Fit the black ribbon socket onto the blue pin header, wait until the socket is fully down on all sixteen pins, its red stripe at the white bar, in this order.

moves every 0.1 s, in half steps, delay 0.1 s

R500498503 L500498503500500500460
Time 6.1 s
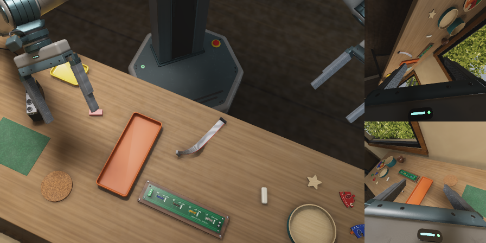C567 R441703338535565432410543495128e376719427 L604702350431550448538464415128e663725448

L480514509504496501460
L448538516510488501460
L418560523517482503460
L404570526520478503460
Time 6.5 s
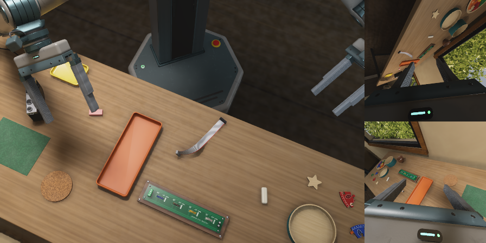C567 R441703338535565432410543495128e376719427 L599706351433552447541467415059e662726448

L401572529523478503485
L401574529523478503500
L401572529523478503500e448550485
L401574529523478503500
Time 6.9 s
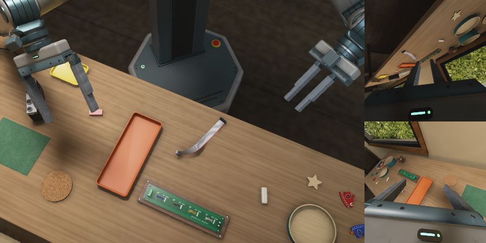C567 R441703338535565432410543495128e376719427 L583719356439558446553479418033e657733449

L400572531521478501500
L401572529520478503500
L401572529520476503500
L403574528523476503500
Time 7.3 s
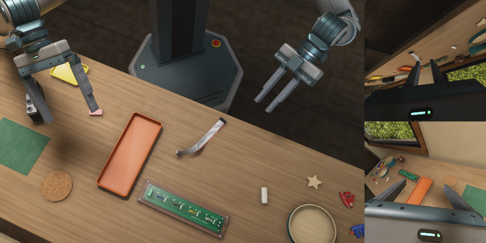C567 R441703338535565432410543495128e376719427 L566731360445564446564490424033e647742446

L405578522520480503500
L412584512517484503500
L435570506513488501500
R503496503 L465542502
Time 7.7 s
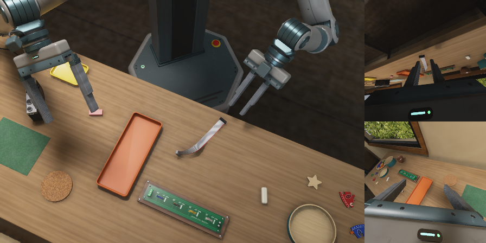C567 R441703338535565432410543495128e376719427 L550745363451569447572499431033e633752443

hold
L500502503
hold
hold
hold
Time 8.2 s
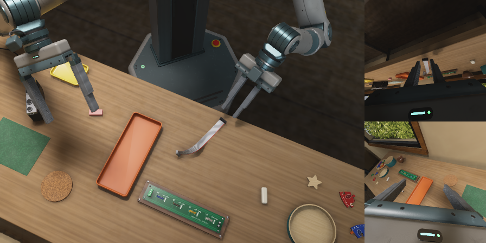C567 R441703338535565432410543495128e376719427 L547749363452570448574501433033e628755443

hold
L501496504
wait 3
L496506496
L490514487503502497500
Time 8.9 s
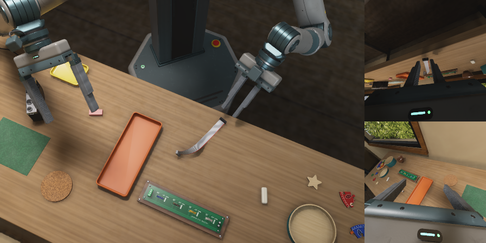C567 R441703338535565432410543495128e376719427 L547749364452570448574501433033e628754443

L484522482504502496500
L483522480504502496500
L484520485
L489518489501500499500
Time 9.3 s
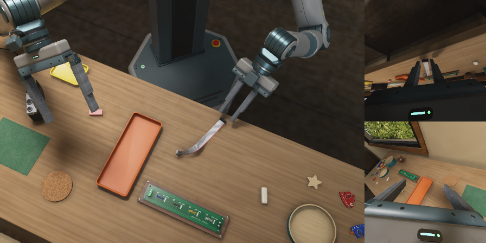C567 R441703338535565432410543495128e376719427 L545752361453572450573501432033e626754441

L493512493
L494510494
hold
hold
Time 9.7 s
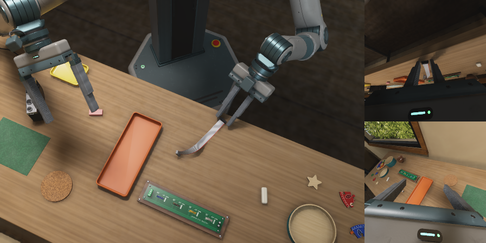C567 R441703338535565432410543495128e376719427 L543755359453573450573501432033e624755440

hold
L499500501500500500467
hold
hold
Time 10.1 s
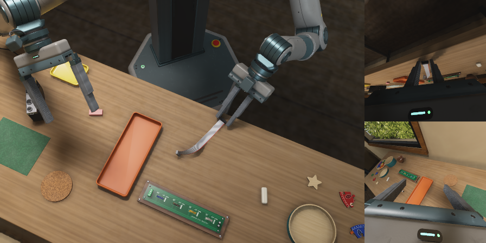C567 R441703338535565432410543495128e376719427 L543755358453573450573500432023e624755440

hold
L499500501
L499492501
L500478503
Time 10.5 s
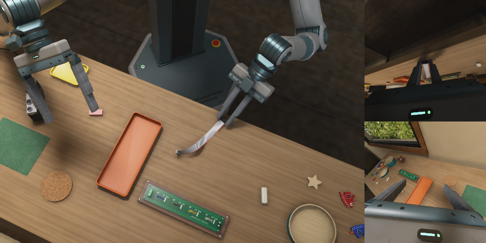C567 R441703338535565432410543495128e376719427 L543755359453573450573500432024e624755440

L500454503
L501434501
L501444501
hold
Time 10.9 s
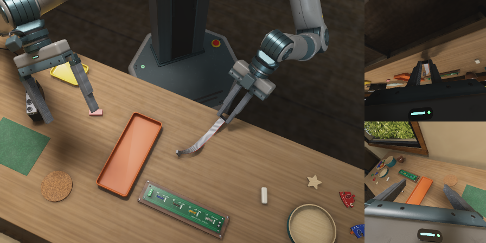C567 R441703338535565432410543495128e376719427 L542749359453573450573500432024e624752436

hold
hold
hold
hold
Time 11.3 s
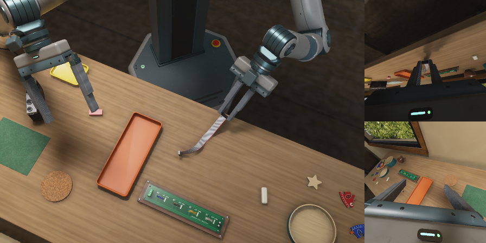C567 R441703338535565432410543495128e376719427 L542745358453573450573501432024e624750434

hold
hold
hold
R520496500504494496460 L496486496486506500500
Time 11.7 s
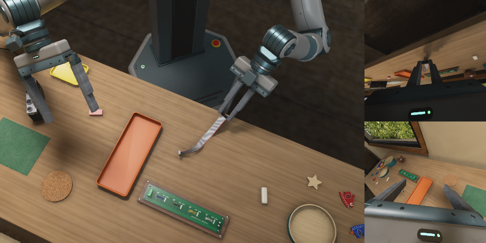C567 R441703338535565432410543495128e376719427 L542745358453573450573501432024e624750434

R538496498508486489460 L490474487470512499500e506510514
R554494497513482484460 L487466482459518499500e512510523
R558492498515480481460 L487464479456518499500e512512525
R558490498515480481460 L487462479456518499500e516510527
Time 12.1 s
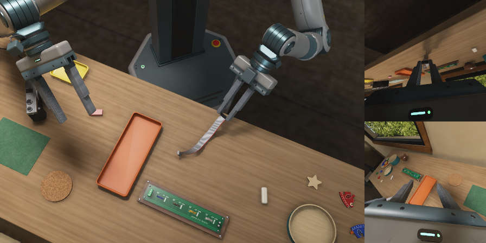C567 R446703337542566437413548492080e376717424 L541742357451567444569491429024e625752436

R558492498514480483484 L486460480456518499500e516508527
R558492498514480483500 L486460480456518499500e516508527
R558492498514480483500 L484462482456520499500
R558490498515480481500 L486462483456520499500
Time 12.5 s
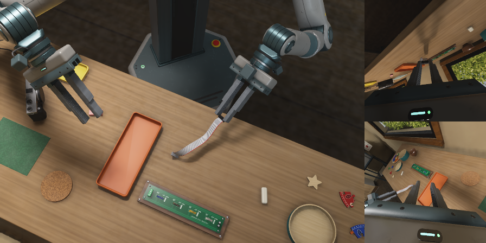C567 R455702336555566449419557487036e375712419 L538736353445552435561472426024e627753440

R557490499515480481500 L486462483456518499500
R557490499514480483500 L486460483456518499500
R557490499514480483500 L484460485456518499500
R557490499514480483500 L484460485458518500500
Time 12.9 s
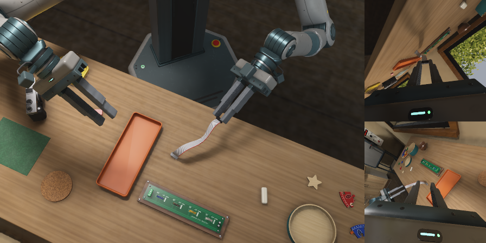C567 R465701335567564462427567483036e374706413 L536730349438535430553453429024e630753443

R557490499514480483500 L486462486458520500500
R557490499513480481500 L486462486456520499500
R557488499513480481500 L484460487456520499500
R555490498515480481500 L484460487456518499500
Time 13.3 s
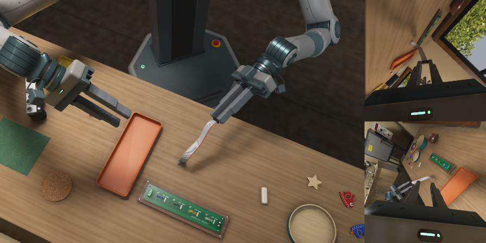C567 R475699335577559476437575481036e374699408 L533724346430518431545436438024e634751444

R554488499514480483500e497422469 L486462489458518500500
R547490501513484484500e497404472 L487468490463516500500
R535490501510486487500e493394485 L491472494469514500500
R525492503508490489500e497366486 L491476497475512500500
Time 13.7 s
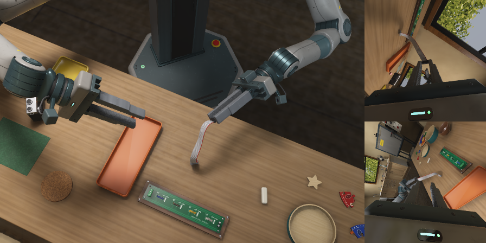C567 R484698334585552491447582481036e374686403 L530718344423502436538421451024e641745442

R527490501508488489500e510340479 L491474497473512499500
R537492500510486487500e528336463 L489474494469514498500
R551490497513484484500e546364442 L487468490463516498500
R561488495514480483500 L489464489459516499500
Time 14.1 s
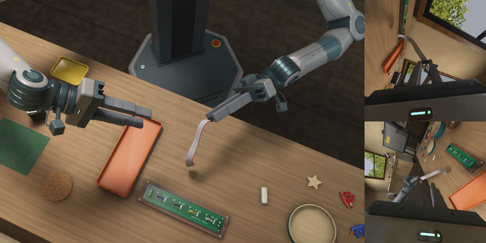C567 R488697334588547499453587482036e374664400 L528714343419492442535414462024e647734435

R562490497515480481500 L490464490459518499500
R557490502515480481500 L487464493458518498500
R555492506514482483500 L483462495458520498500
R562498511510486487500 L484464496458520498500
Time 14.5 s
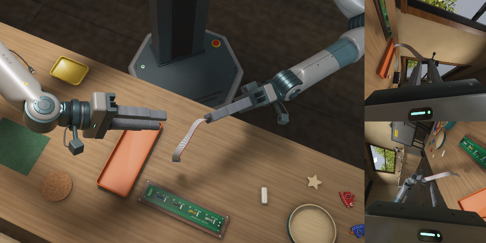C567 R498696333592538514464592485036e383649388 L526708340414480454532407481024e652712422

R569504512506492491500 L486466494458520498500
R569508512503496494500 L487466496458518498500
R561508512501498496500 L487470496463516498500
R550510512 L492478500476510499500
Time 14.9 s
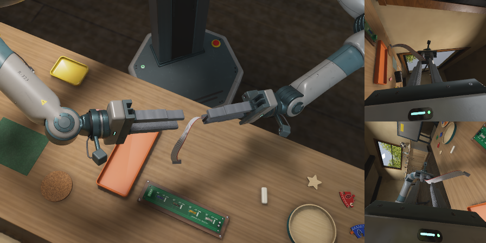C567 R509697334593531522471595488036e392647379 L524703339409472470529404501024e647700413

R537508511 L496490501
R523504508500500500500
hold
R504498504
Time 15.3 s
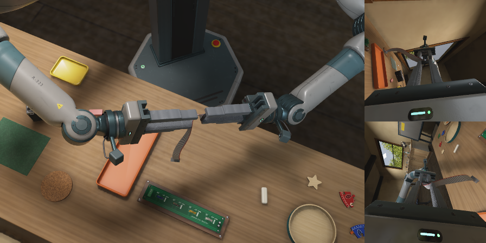C567 R516698336593530522472595488036e395646375 L522700338407469478529405510024e645698410

hold
hold
hold
hold
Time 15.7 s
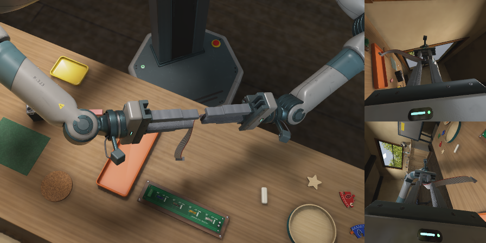C567 R517698336593530522472595488036e396646374 L522700338408469477529405510024e645698410

R501496504
hold
R501496504
R501496504
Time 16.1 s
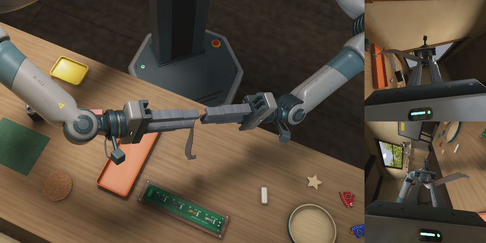C567 R517698336593530522472595488036e396646375 L522700338408469477529405510024e645698410

hold
hold
hold
hold
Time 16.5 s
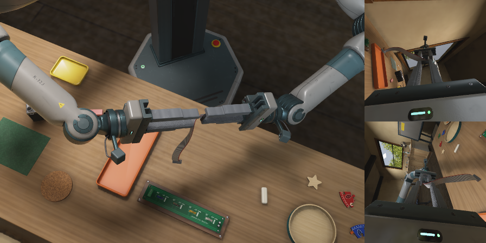C567 R517698336593530522472595488036e396646375 L522700338408469477529405510024e645698410

hold
hold
hold
hold
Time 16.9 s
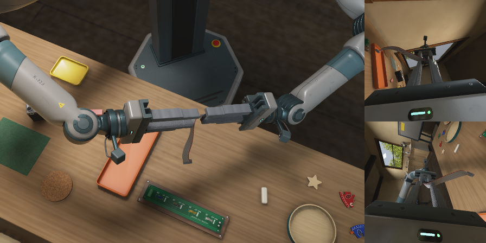C567 R517698336593530522472595488036e396646375 L522700338408469477529405510024e645698410

hold
hold
hold
hold
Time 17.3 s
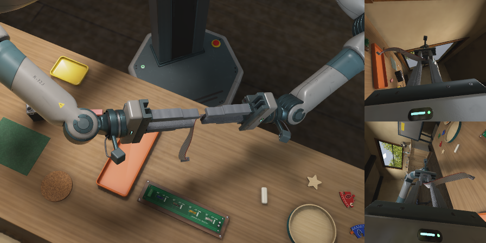C567 R517698336593530522472595488036e396646375 L522700338408469477529405510024e645698410

hold
hold
hold
hold
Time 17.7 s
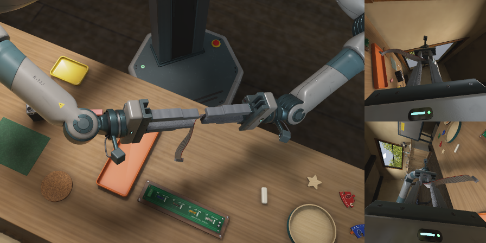C567 R517698336593530522472595488036e396646375 L522700338408469477529405510024e645698410

hold
hold
hold
hold
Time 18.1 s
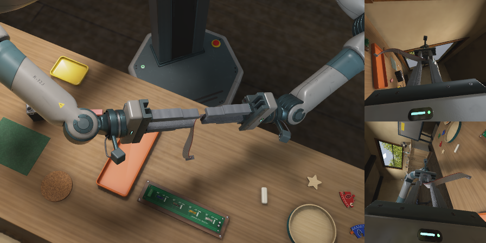C567 R517698336593530522472595488036e396646375 L522700338408469477529405510024e645698410

hold
hold
hold
hold
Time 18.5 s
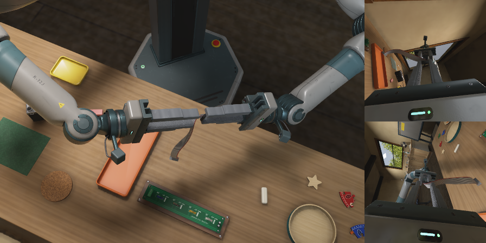C567 R517698336593530522472595488036e396646375 L522700338408469477529405510024e645698410

hold
hold
hold
hold
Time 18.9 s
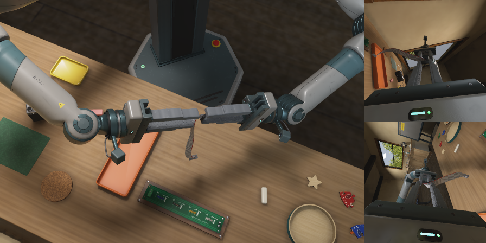C567 R517698336593530522472595488036e396646375 L522700338408469477529405510024e645698410

hold
hold
hold
hold
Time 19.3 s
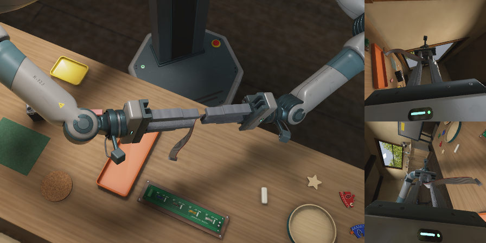C567 R517698336593530522472595488036e396646375 L522700338408469477529405510024e645698410

hold
hold
hold
hold
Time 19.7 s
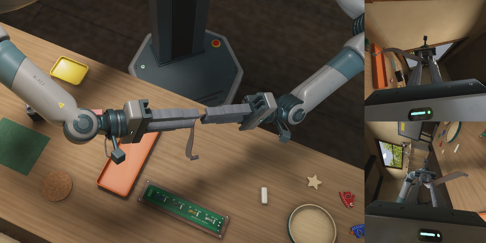C567 R517698336593530522472595488036e396646375 L522700338408469477529405510024e645698410

hold
hold
hold
hold
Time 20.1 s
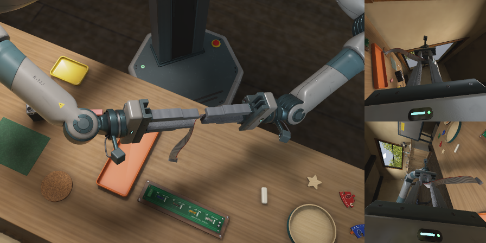C567 R517698336593530522472595488036e396646375 L522700338408469477529405510024e645698410

hold
hold
hold
hold
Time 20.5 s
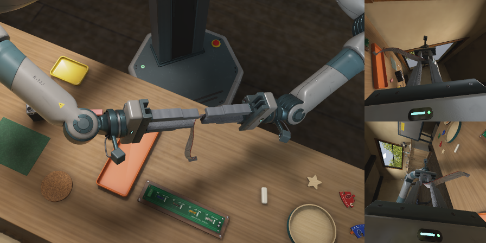C567 R517698336593530522472595488036e396646375 L522700338408469477529405510024e645698410

hold
hold
hold
hold
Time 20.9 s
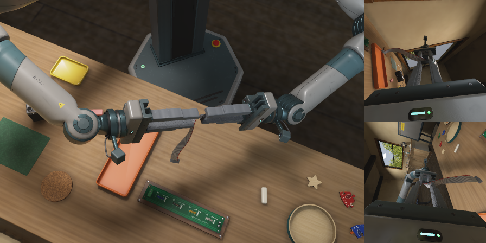C567 R517698336593530522472595488036e396646375 L522700338408469477529405510024e645698410

hold
hold
hold
hold
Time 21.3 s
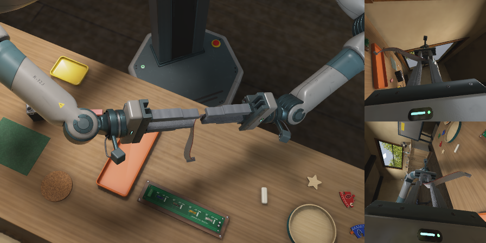C567 R517698336593530522472595488036e396646375 L522700338408469477529405510024e645698410

hold
hold
hold
hold
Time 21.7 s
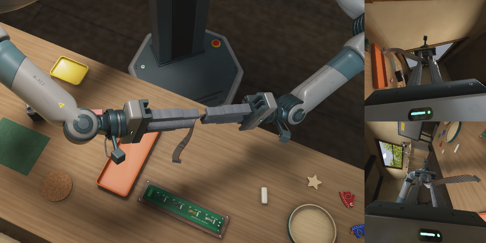C567 R517698336593530522472595488036e396646375 L522700338408469477529405510024e645698410

hold
hold
hold
hold
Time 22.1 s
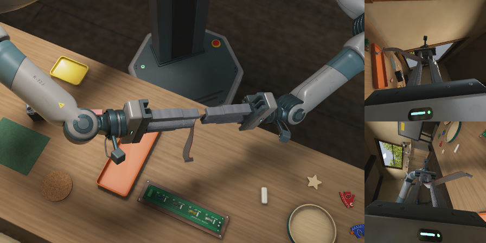C567 R517698336593530522472595488036e396646375 L522700338408469477529405510024e645698410

hold
hold
hold
hold
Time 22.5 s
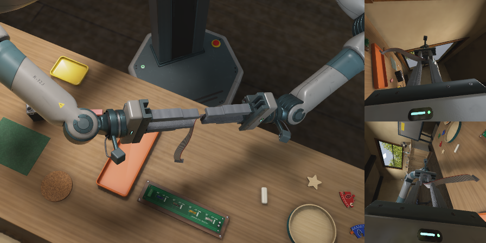C567 R517698336593530522472595488036e396646375 L522700338408469477529405510024e645698410

hold
hold
hold
hold
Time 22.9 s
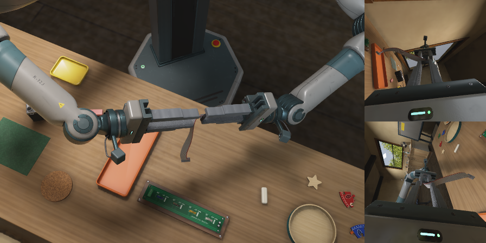C567 R517698336593530522472595488036e396646375 L522700338408469477529405510024e645698410

hold
hold
hold
hold
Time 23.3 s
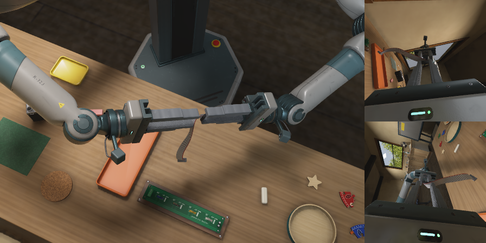C567 R517698336593530522472595488036e396646375 L522700338408469477529405510024e645698410

hold
hold
hold
hold
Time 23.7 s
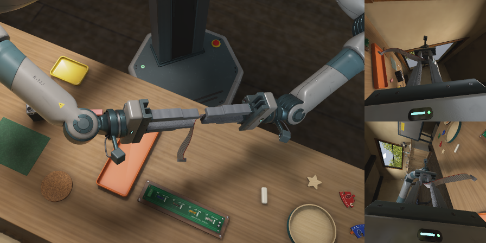C567 R517698336593530522472595488036e396646375 L522700338408469477529405510024e645698410

hold
hold
hold
hold
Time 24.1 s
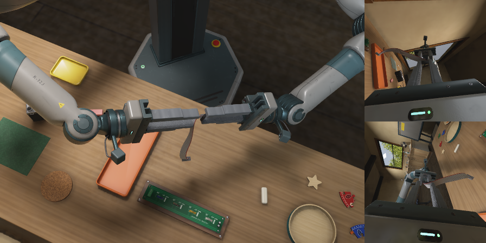C567 R517698336593530522472595488036e396646375 L522700338408469477529405510024e645698410

hold
hold
hold
hold
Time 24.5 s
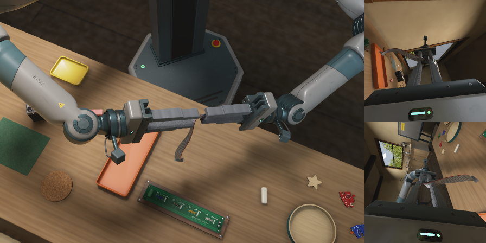C567 R517698336593530522472595488036e396646375 L522700338408469477529405510024e645698410

hold
hold
hold
hold
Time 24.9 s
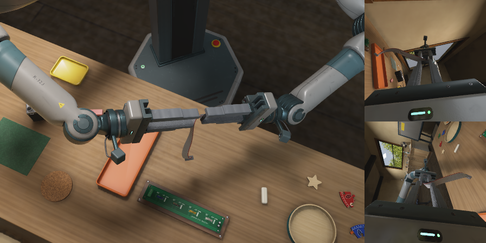C567 R517698336593530522472595488036e396646375 L522700338408469477529405510024e645698410

hold
hold
hold
hold
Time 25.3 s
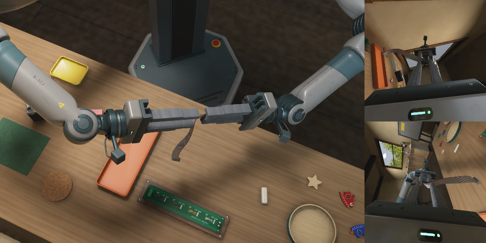C567 R517698336593530522472595488036e396646375 L522700338408469477529405510024e645698410

hold
hold
hold
hold
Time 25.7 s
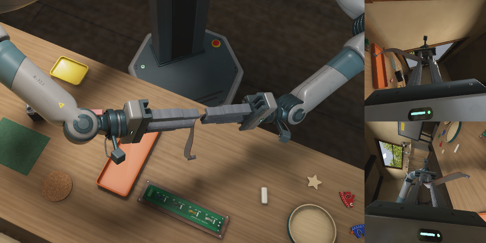C567 R517698336593530522472595488036e396646375 L522700338408469477529405510024e645698410

hold
hold
hold
hold
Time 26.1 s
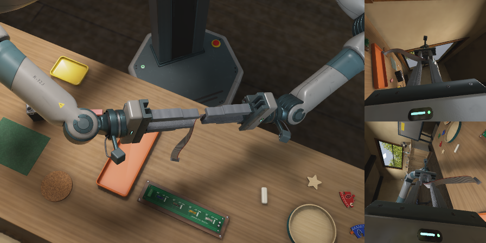C567 R517698336593530522472595488036e396646375 L522700338408469477529405510024e645698410

hold
hold
hold
hold
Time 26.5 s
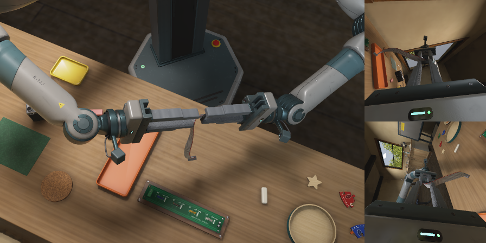C567 R517698336593530522472595488036e396646375 L522700338408469477529405510024e645698410

hold
hold
hold
hold
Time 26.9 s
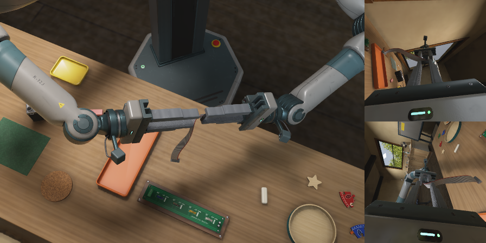C567 R517698336593530522472595488036e396646375 L522700338408469477529405510024e645698410

hold
hold
hold
hold
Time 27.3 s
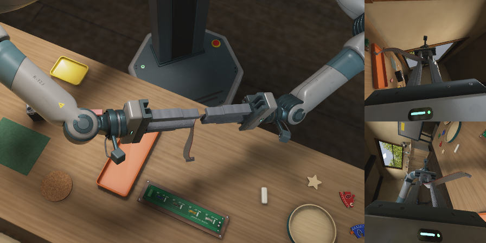C567 R517698336593530522472595488036e396646375 L522700338408469477529405510024e645698410

hold
hold
hold
hold
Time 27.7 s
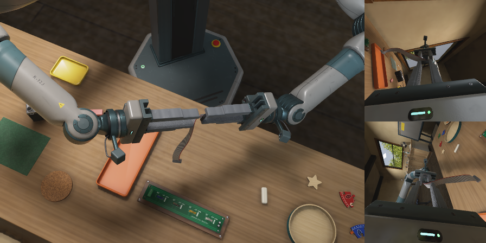C567 R517698336593530522472595488036e396646375 L522700338408469477529405510024e645698410

hold
hold
hold
hold
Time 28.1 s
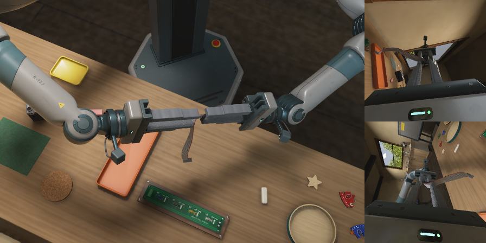C567 R517698336593530522472595488036e396646375 L522700338408469477529405510024e645698410

hold
hold
hold
hold
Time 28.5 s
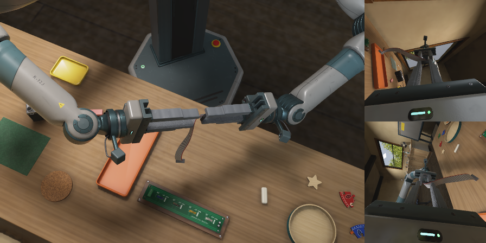C567 R517698336593530522472595488036e396646375 L522700338408469477529405510024e645698410

hold
hold
hold
hold
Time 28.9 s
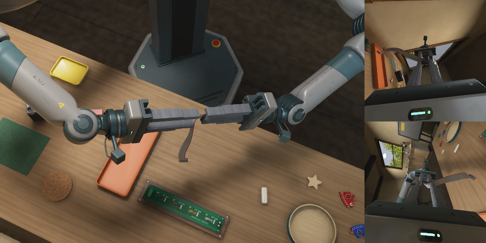C567 R517698336593530522472595488036e396646375 L522700338408469477529405510024e645698410

hold
hold
hold
R501498504463488492500 L500496503462488491500
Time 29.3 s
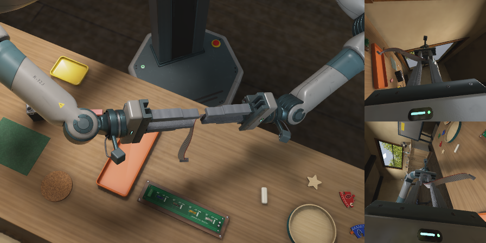C567 R517698336593530522472595488036e396646375 L522700338408469477529405510024e645698410

R501498504426476484500e496522499 L500496503425476482500e496516501
R500498503398466476500e496522499 L501498501395466476500e496512501
R500496503389464473500e499512499 L501498501389464473500e497500497
R500496503388464471500e501504496 L501498504389464473500e499494496
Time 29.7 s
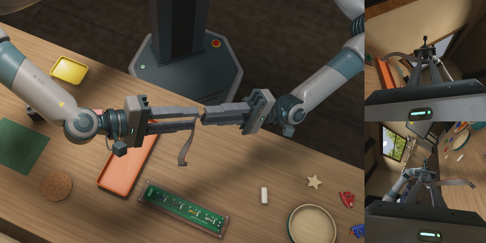C567 R517698336593530522482588455036e395648375 L522700338407469478519412544024e645700410

R501498504387464473500e504500496 L501498504389462473500e499500499
R500498503387464473500e504502496 L501496504388462474500e499498499
R500498503394466474500e504502496 L500498503394464474500e497498497
R501498501425474482500 L500498503423476481500
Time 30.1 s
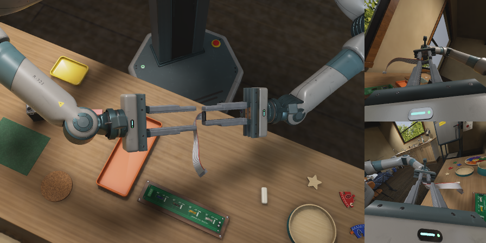C567 R517698336593530522508542409036e394649375 L522700338408469478493457590024e645699410

R501498501459486491500
L501498501486496497500
hold
R501496504
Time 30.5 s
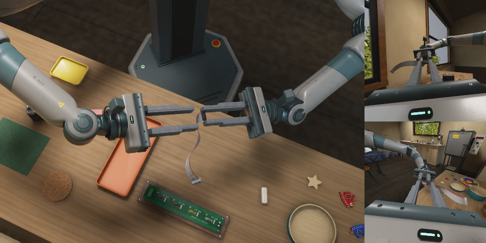C567 R517698336593530522521508403036e394649375 L522700338407470478480490597024e645699410

L501496504
hold
hold
hold
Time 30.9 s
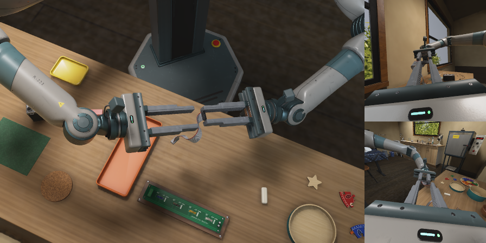C567 R517698336593530522521508403036e394649375 L522700338407469478480490597024e645699410

hold
hold
L500498503
hold
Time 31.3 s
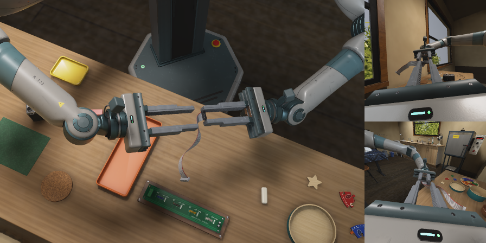C567 R517698336593530522521508403036e394649375 L522700338407469478480490597024e645699410

hold
hold
hold
hold
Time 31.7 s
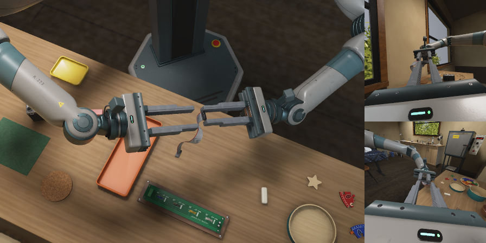C567 R517698336593530522521508403036e394649375 L522700338407469478480490597024e645699410

hold
hold
hold
hold
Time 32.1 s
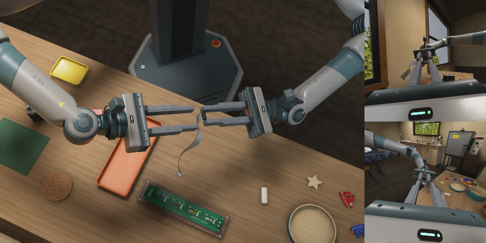C567 R517698336593530522521508403036e394649375 L522700338407469478480490597024e645699410

hold
hold
hold
hold
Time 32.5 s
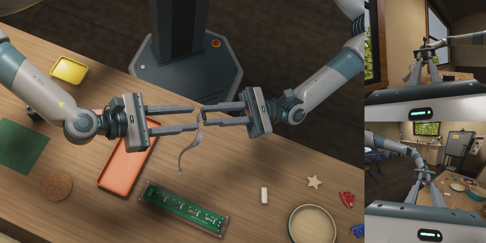C567 R517698336593530522521508403036e394649375 L522700338407469478480490597024e645699410

hold
hold
hold
hold
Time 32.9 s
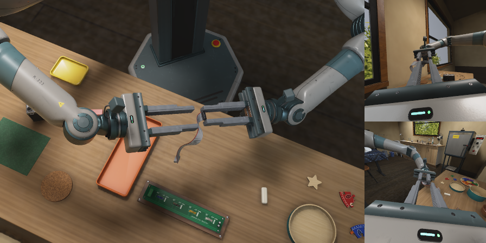C567 R517698336593530522521508403036e394649375 L522700338407469478480490597024e645699410

hold
hold
hold
hold
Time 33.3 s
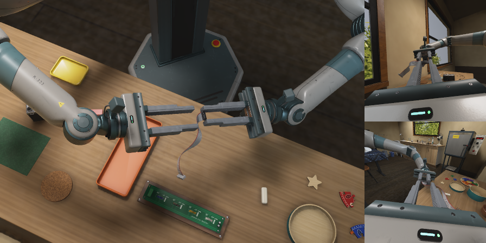C567 R517698336593530522521508403036e394649375 L522700338407469478480490597024e645699410

hold
hold
hold
hold
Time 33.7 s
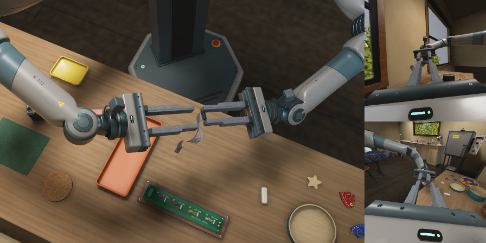C567 R517698336593530522521508403036e394649375 L522700338407469478480490597024e645699410

hold
hold
hold
hold
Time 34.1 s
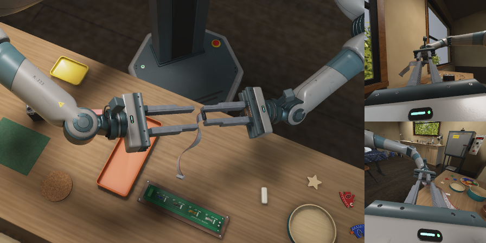C567 R517698336593530522521508403036e394649375 L522700338407469478480490597024e645699410

hold
hold
hold
hold
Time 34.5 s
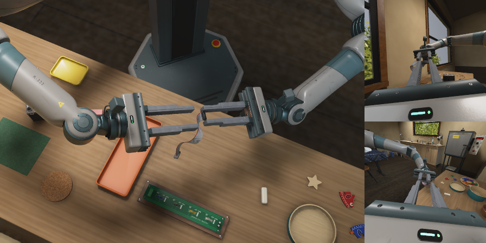C567 R517698336593530522521508403036e394649375 L522700338407469478480490597024e645699410

hold
hold
hold
hold
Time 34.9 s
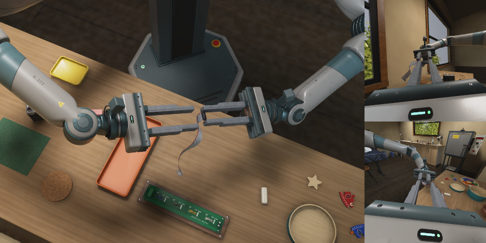C567 R517698336593530522521508403036e394649375 L522700338407469478480490597024e645699410

hold
hold
R504486504
R507474504501500501500
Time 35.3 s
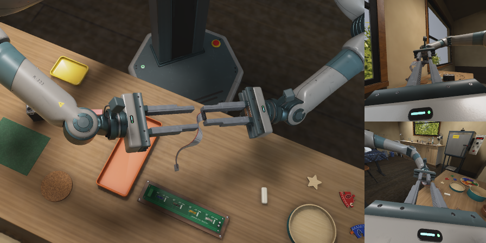C567 R517698336593530522521508403036e394649375 L522700338407469478480490597024e645699410

R510468507
R511474508
R516488510
R521500510
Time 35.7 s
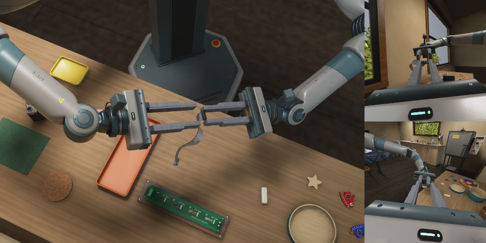C567 R518694337593531523521509403036e395647375 L522700338407469478480490597024e645699410

R520512508
R517518508
R513518507
R511514506
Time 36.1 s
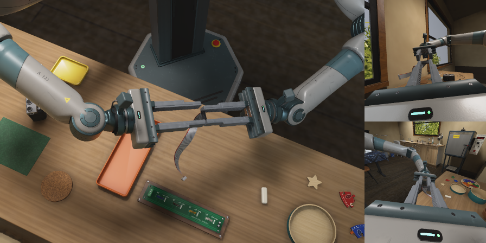C567 R521695338593530523521509403036e396647374 L522700338407469478480490597024e645699410

R514510506
R516506507
hold
R506500506
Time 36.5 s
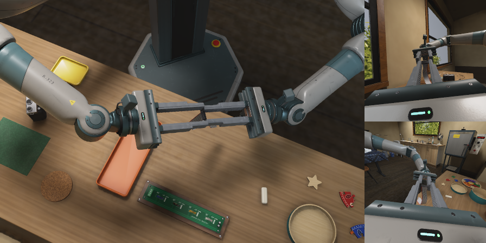C567 R523698338593530523521509403036e397648372 L522700338407469478480490597024e645699410

hold
R503498506499500501464
hold
hold
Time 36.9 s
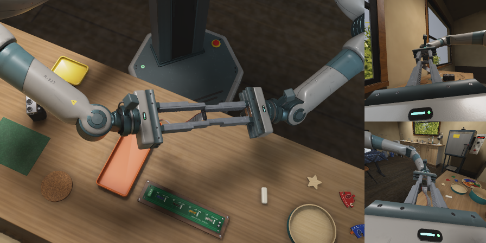C567 R523698338593531522520509403035e398648372 L523700338407469478480490597024e645699410

hold
hold
hold
hold
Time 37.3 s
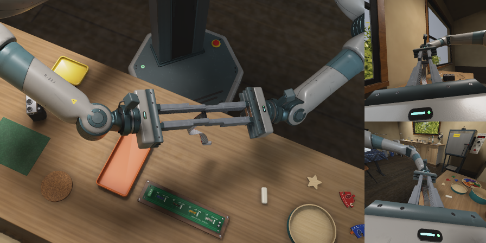C567 R523698338592531522521509403024e398647372 L523700338408469478480490597024e645700410

hold
hold
hold
hold
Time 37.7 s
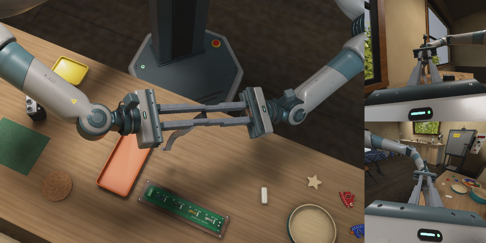C567 R523698338592531522521509403024e398647372 L523700338407469478480490597024e645700410

hold
hold
hold
hold
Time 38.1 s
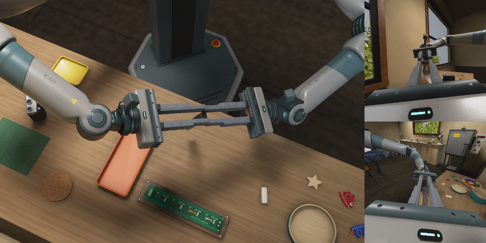C567 R523698338592531522521509403024e398647372 L523700338407469478480490597024e645700410

hold
hold
hold
hold
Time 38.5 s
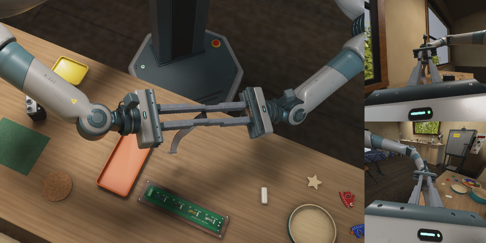C567 R523698338592531522521509403024e398647372 L523700338407469478480490597024e645700410

hold
hold
hold
hold
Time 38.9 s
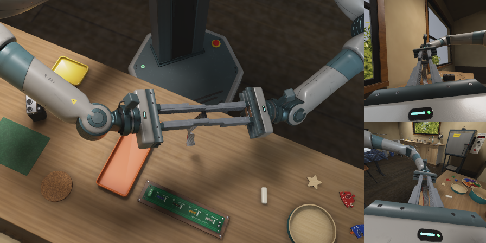C567 R523698338592531522521509403024e398647372 L523700338407469478480490597024e645700410

hold
hold
hold
hold
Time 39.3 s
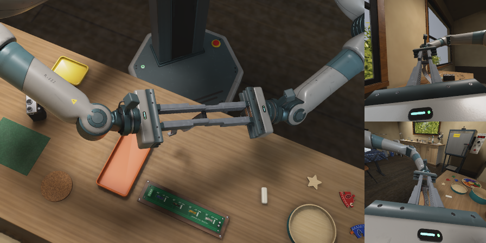C567 R523698338592531522521509403024e398647372 L523700338407469478480490597024e645700410

hold
hold
hold
hold
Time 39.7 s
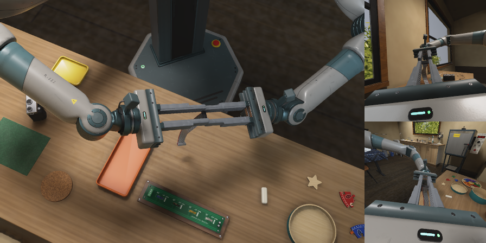C567 R523698338592531522521509403024e398647372 L523700338407469478480490597024e645700410

hold
hold
hold
hold
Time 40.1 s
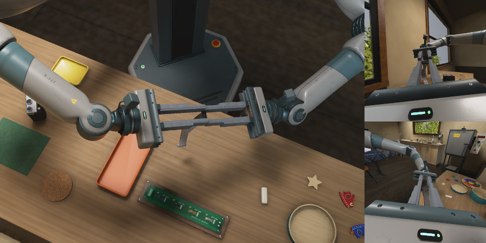C567 R523698338592531522521509403024e398647372 L523700338407469478480490597024e645700410

hold
hold
hold
hold
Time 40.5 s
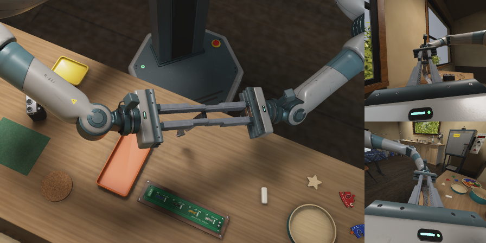C567 R523698338592531522521509403024e398647372 L523700338407469478480490597024e645700410

hold
hold
hold
hold
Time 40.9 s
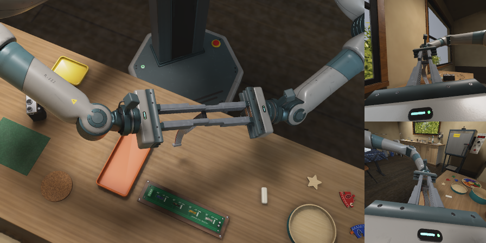C567 R523698338592531522521509403024e398647372 L523700338407469478480490597024e645700410

hold
hold
hold
hold
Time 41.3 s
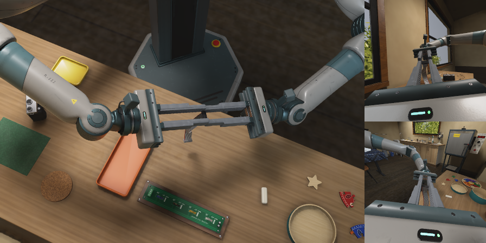C567 R523698338592531522521509403024e398647372 L523700338407469478480490597024e645700410

hold
hold
hold
L497496503500500500514
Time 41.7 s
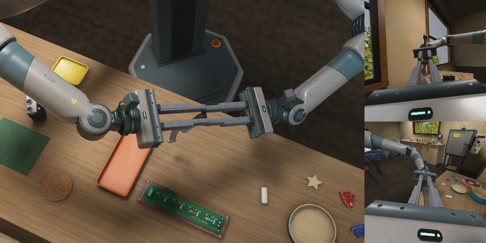C567 R523698338592531522521509403024e398647372 L523700338407469478480490597024e645700410

L497496503500500500512
hold
R503500503
hold
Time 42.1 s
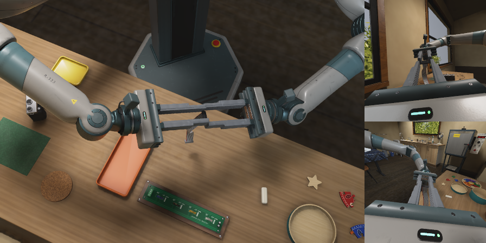C567 R523698338592531522521509403024e398647372 L523700338407469478480490597036e645700410

L501498504
R503498503500500500500 L509500506
L527504510
L551510514
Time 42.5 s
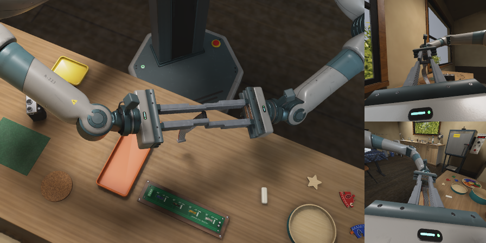C567 R524698338592531522521509403024e398647372 L523700338407469478480490597036e645700411

R497504492501506501500 L575512520
R491512472507516504500 L591508524
R491526455511530508500 L598500526
R498536445514538511500 L599490527
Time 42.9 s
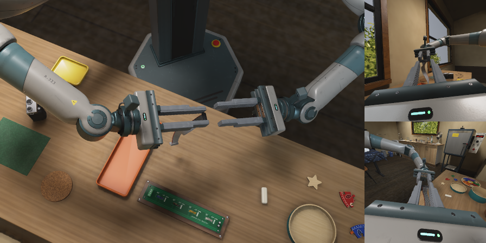C567 R523699337593531520518510402024e397648372 L534702341408469477479490597036e652699416

R509544442516542513500 L579488522
R515548439516544513500 L550490515
R518550439516544513500
R516550438516546513500 L503498503
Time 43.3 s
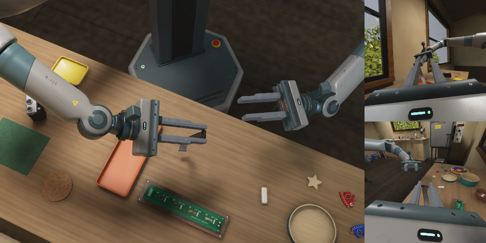C567 R524706327593536502494520402024e398647372 L548701344408469477479490597036e660695423

R516550440517546514500
R516550440517546514500
R515552442517544514500
R515552442516544513500
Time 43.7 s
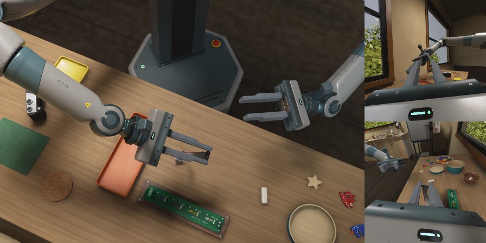C567 R527715316588544482467528410024e403646368 L548701344407469478480490597036e660695423

R515550442516544513500
R514550443516546513500
R512548448516546513500
R507546453516544513500
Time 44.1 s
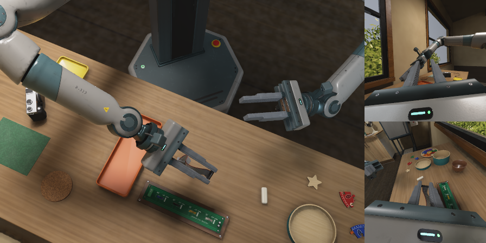C567 R529724305578553466444533425024e411645362 L548701344407469478480490597036e660695423

R497540463516544513500
R487532476516544515500e559478474
R476522490513544518500e555472481
R466516503513544518500e548462488
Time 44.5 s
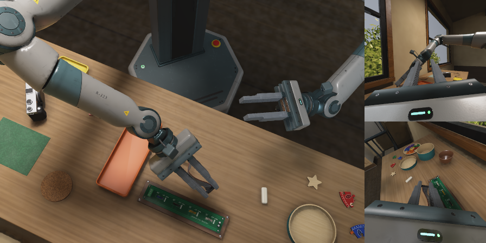C567 R529732298563562453424535445024e421643357 L548701344407469478480490597036e660695423

R459512513512544520500e548458491
R454510519513544518500e548456494
R452508520512544520500
R454508522512544520500
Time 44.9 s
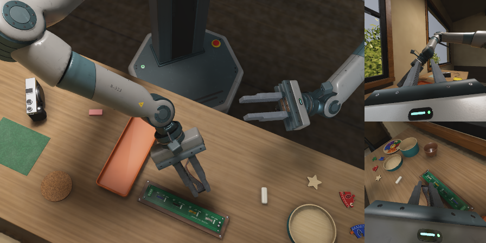C567 R523735299542572444409529469024e427637355 L548701344407469478480490597036e660695423

R452508523512544520500
R452506523513544518500
R452506523513544518500e561472492
R454506525513544518500e548492488
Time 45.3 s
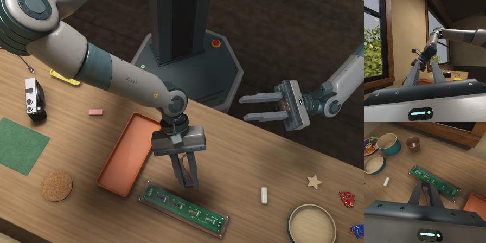C567 R514737302519579442402521496024e436630355 L548701344407469478480490597036e660695423

R454506525512544520500e542504485
R454508525513544518500e538512484
R452516517513542518500e530526481
R451526508511538517500e527536479
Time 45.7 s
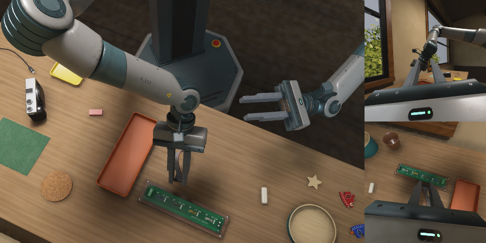C567 R506738306496584446403510522024e443629353 L548701344407469478480490597036e660695423

R458534495507530513500e520538480
R469534483
R484526485
hold
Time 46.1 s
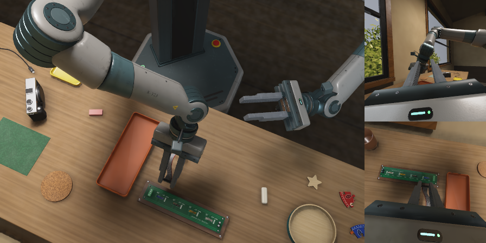C567 R499743306479586453409500540024e446634350 L548701344407469478480490597036e660695423

R497502497500500500500
hold
hold
hold
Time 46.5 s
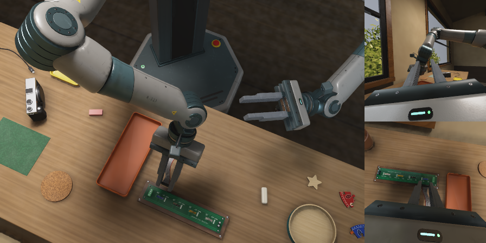C567 R498745304479586453409500541024e446635350 L548701345407469478480490597036e660695423

R500498503
hold
hold
hold
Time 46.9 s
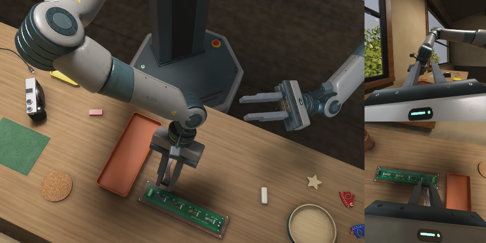C567 R498745304479586453409500541024e446635350 L548701344407469478480490597036e660695423

hold
R491502483
R484506465
R478512456
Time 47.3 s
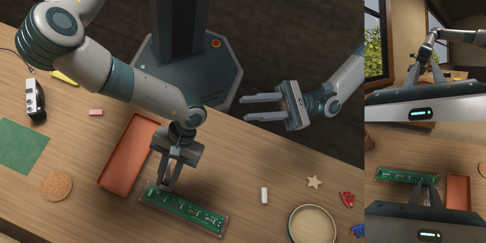C567 R498745304479586453409500541024e446635350 L548701344407469478480490597036e660695423

R480512463
R487510479
R496506493
R500504500
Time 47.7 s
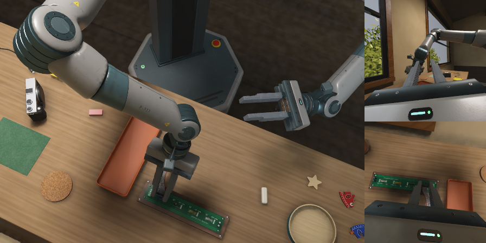C567 R495748297479586453409500541024e444638349 L548701344407469478480490597036e660695423

R501504501
hold
R501502501
R501504501
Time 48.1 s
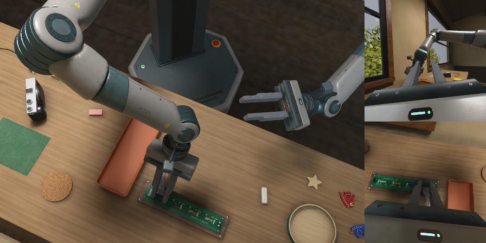C567 R495749297479586453409500541024e445638349 L548701344407469478480490597036e660695423

R500506503
R500508503
R500508503
R500508503
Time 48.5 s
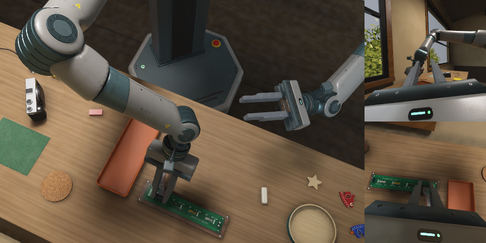C567 R495749297479585453409500541024e445639349 L548701345407469478480490597036e660695423

hold
hold
R500502503
R500498503501500499515
R500496503501500499504
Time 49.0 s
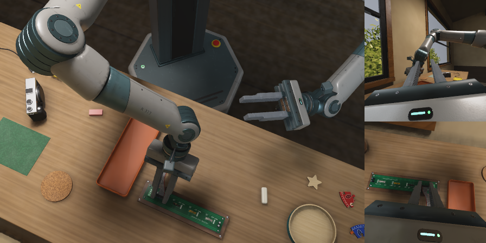C567 R495749297479585452409500541024e445639349 L548701345407469478480490597036e660695423

hold
hold
hold
R501494504504498499500
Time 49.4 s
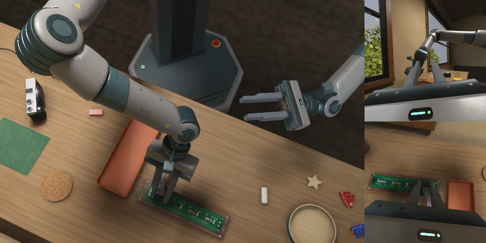C567 R495749297479586453409500541028e445638349 L548701344407469478480490597036e660695423

R501490504508498497500
R503486506513498496500
R501486507514500494500
R501490507514500494500
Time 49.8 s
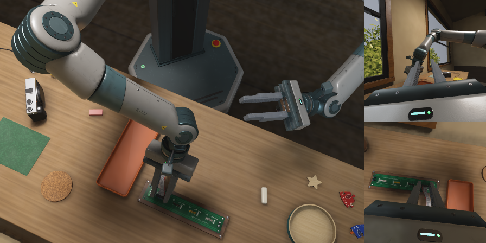C567 R495748297481588457408500540028e444638350 L548701344407469478480490597036e660695423

R503494506513498493500
hold
hold
hold
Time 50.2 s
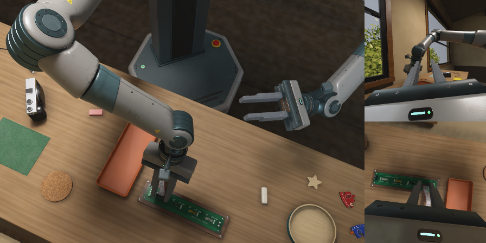C567 R495747298484592463408500539028e441637350 L548701344407469478480490597036e660695423

R500498503500500500491
hold
hold
hold
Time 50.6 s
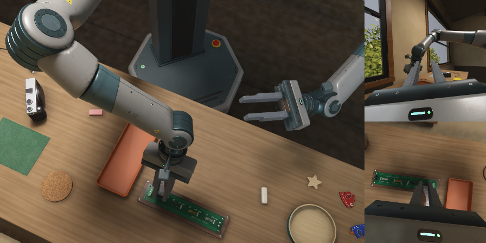C567 R495747298485592463408500539019e441637350 L548701344407469478480490597036e660695423

hold
R500502503
R500506503
R499512501
R499516501e506518491
R499516501e506520491
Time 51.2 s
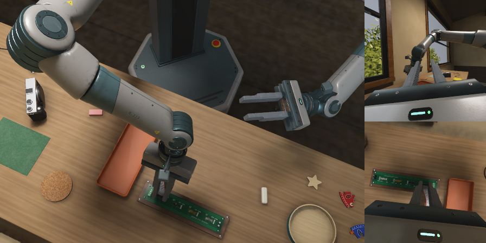C567 R495748298484592463408500539020e441638350 L548701345407469478480490597036e660695423

R497522500e506522491
R497526497e508520491
R497528497e511520491
R497530497e508520491
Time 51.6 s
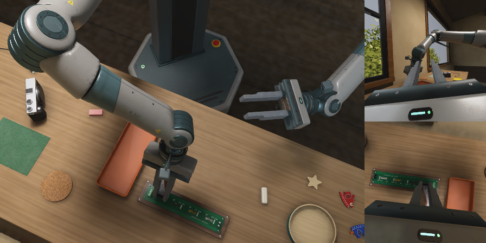C567 R496749299484591462408501539020e441639350 L548701345407469478480490597036e660695423

hold
R496528496503500500500
hold
hold
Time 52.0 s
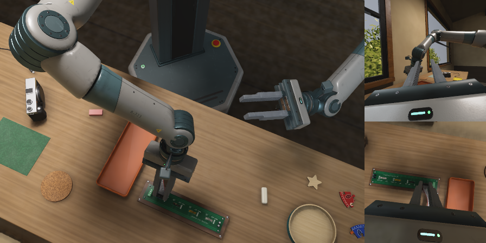C567 R496749299484591462408500539019e442639349 L548701345407469478480490597036e660695423

hold
hold
hold
hold
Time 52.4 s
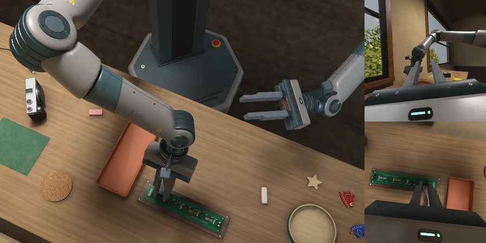C567 R496749299484591462408500540019e442639349 L548701345408469478480490597036e660695423

hold
hold
hold
hold
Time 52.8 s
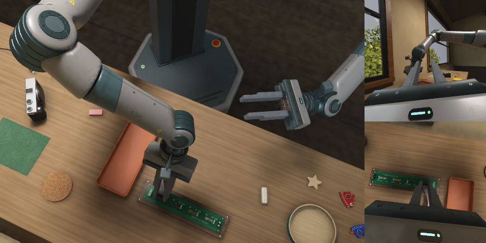C567 R496749299483591462408500540019e442639349 L548701345408469478480490597036e660695423

hold
hold
R497528494
hold
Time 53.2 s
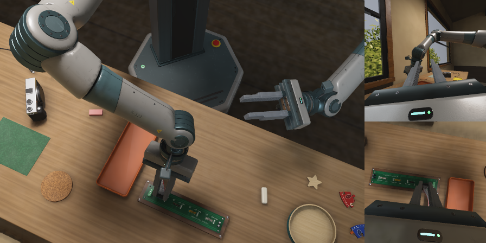C567 R496749299483591462408500540019e442639349 L548701345408469478480490597036e660695423

hold
hold
hold
hold
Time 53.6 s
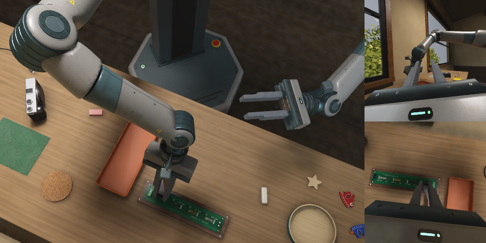C567 R496749299483591463408500540019e442639349 L548701345408469478480490597036e660695423

hold
hold
hold
hold
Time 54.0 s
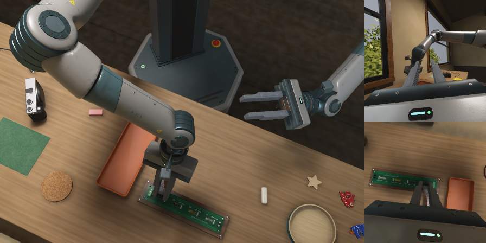C567 R496749299483591463408500540019e442639349 L548701345408469478480490597036e660695423

hold
hold
hold
hold
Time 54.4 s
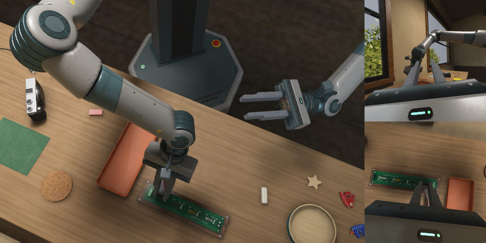C567 R496749299483591463408500540019e442639349 L548701345408469478480490597036e660695423

hold
hold
hold
hold
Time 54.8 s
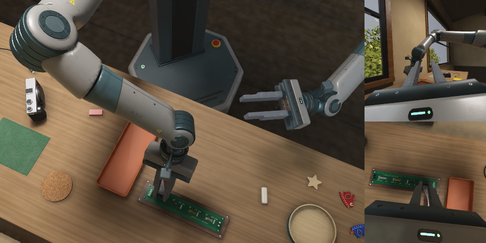C567 R496749299483591463408500540019e442639349 L548701345408469478480490597036e660695423

hold
hold
hold
hold
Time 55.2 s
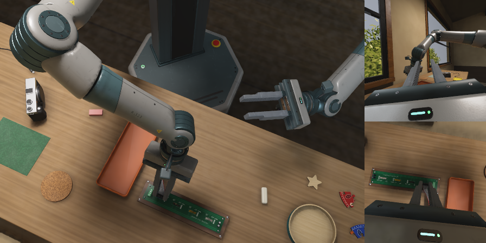C567 R496749299483591463408499540019e442639349 L548701345408469478480490597036e660695423

hold
hold
hold
hold
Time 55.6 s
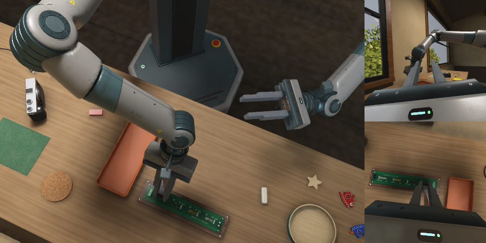C567 R496749299483591463408499540019e442639349 L548701345408469478480490597036e660695423

hold
hold
hold
hold
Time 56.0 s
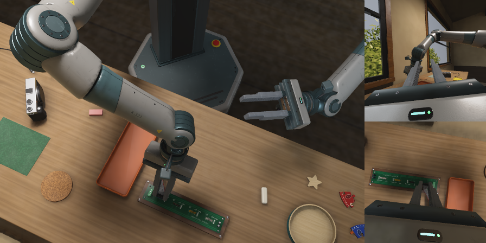C567 R496749299483591463408499540019e442639349 L548701345408469478480490597036e660695423

hold
hold
hold
hold
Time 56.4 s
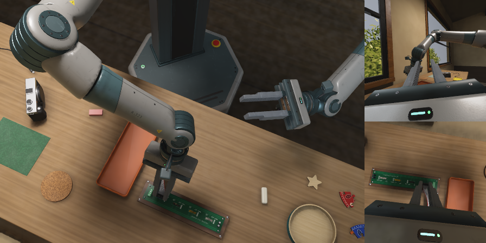C567 R496749299483591463408499540019e442639349 L548701345408469478480490597036e660695423

R497520497503500497500
R499510499504500496500
R499508499513500493500
R499506499520500491500
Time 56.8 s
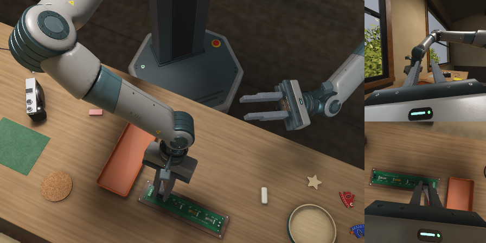C567 R496749299484592464408500540019e442639350 L548701345408469478480490597036e660695423

R499506499527500487500
R497506500531500486500
R497506500532500484500
R497506500531500486500e497520494
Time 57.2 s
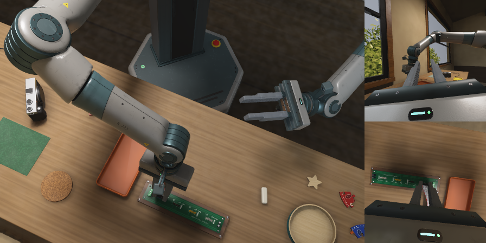C567 R496749298490597479408499540019e439640350 L548701345408469478480490597036e660695423

R497508500528500486500e510512493
R499508499523500488500e518504493
R500512500515500493500e521504493
R500514500
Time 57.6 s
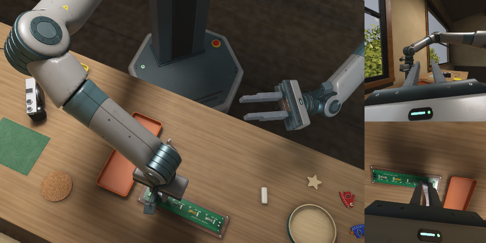C567 R495749298498600495408500540019e438642350 L548701345407469478480490597036e660695423

R499520501
R499524501e514506494
R499528501e517506494
R499528501e517506494
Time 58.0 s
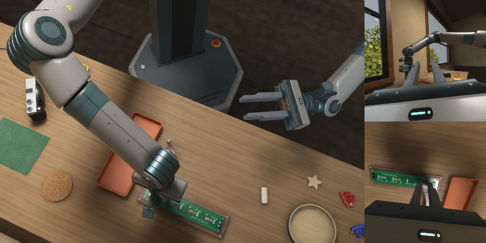C567 R495750298499600497408500540019e440642349 L548701345407469478480490597036e660695423

hold
hold
hold
R499510501500500500509
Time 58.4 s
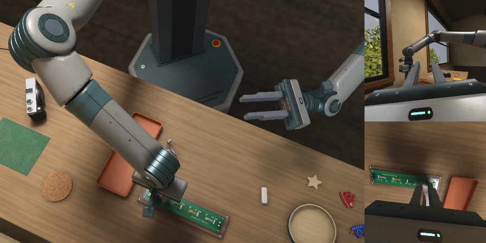C567 R495750298498600496408500540019e441640349 L548701345407469478480490597036e660695423

R499494501500500500519
R499484501
R499466501499500499538
R493434507 L499494507
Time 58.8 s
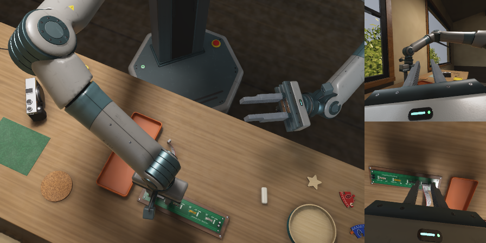C567 R495749297498600497408499540053e441640349 L548701344408469478480490597036e660695423

R483408509496500501500
R465408507485500507500
R445430505470500513500
R428454508461500517500
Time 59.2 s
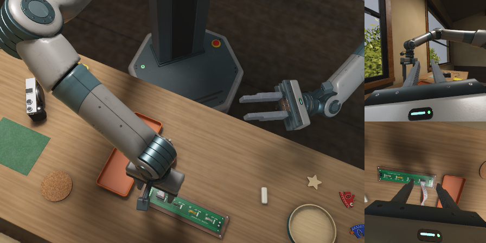C567 R492736298497600492408500540077e436633354 L548701345407469478480490597036e660695423

R417464508456500519500
R412468512456500519500
R417468511459500519500
R444478509470502513500
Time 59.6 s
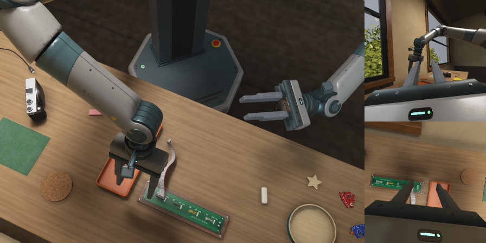C567 R478730299486593467408501540077e428622362 L548701345407469478480490597036e660695423

R470486505
hold
R499498501500500503500
hold
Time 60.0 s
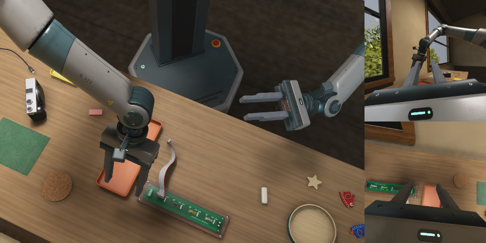C567 R472728300482589458408501540077e424619366 L548701344407469478480490597036e660695423

R501498504
hold
hold
hold
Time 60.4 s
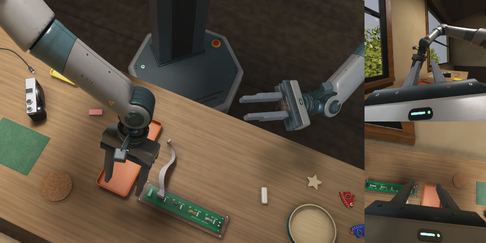C567 R472728300482589459408500540077e425619366 L548701344407469478480490597036e660695423

hold
hold
hold
hold
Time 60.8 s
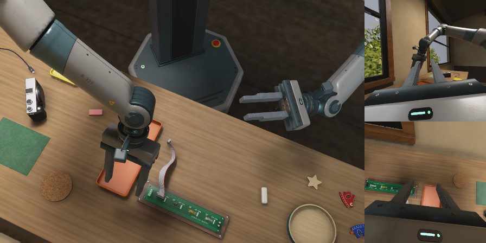C567 R472728300482589459408500540077e425619366 L548701344407469478480490597036e660695423

done
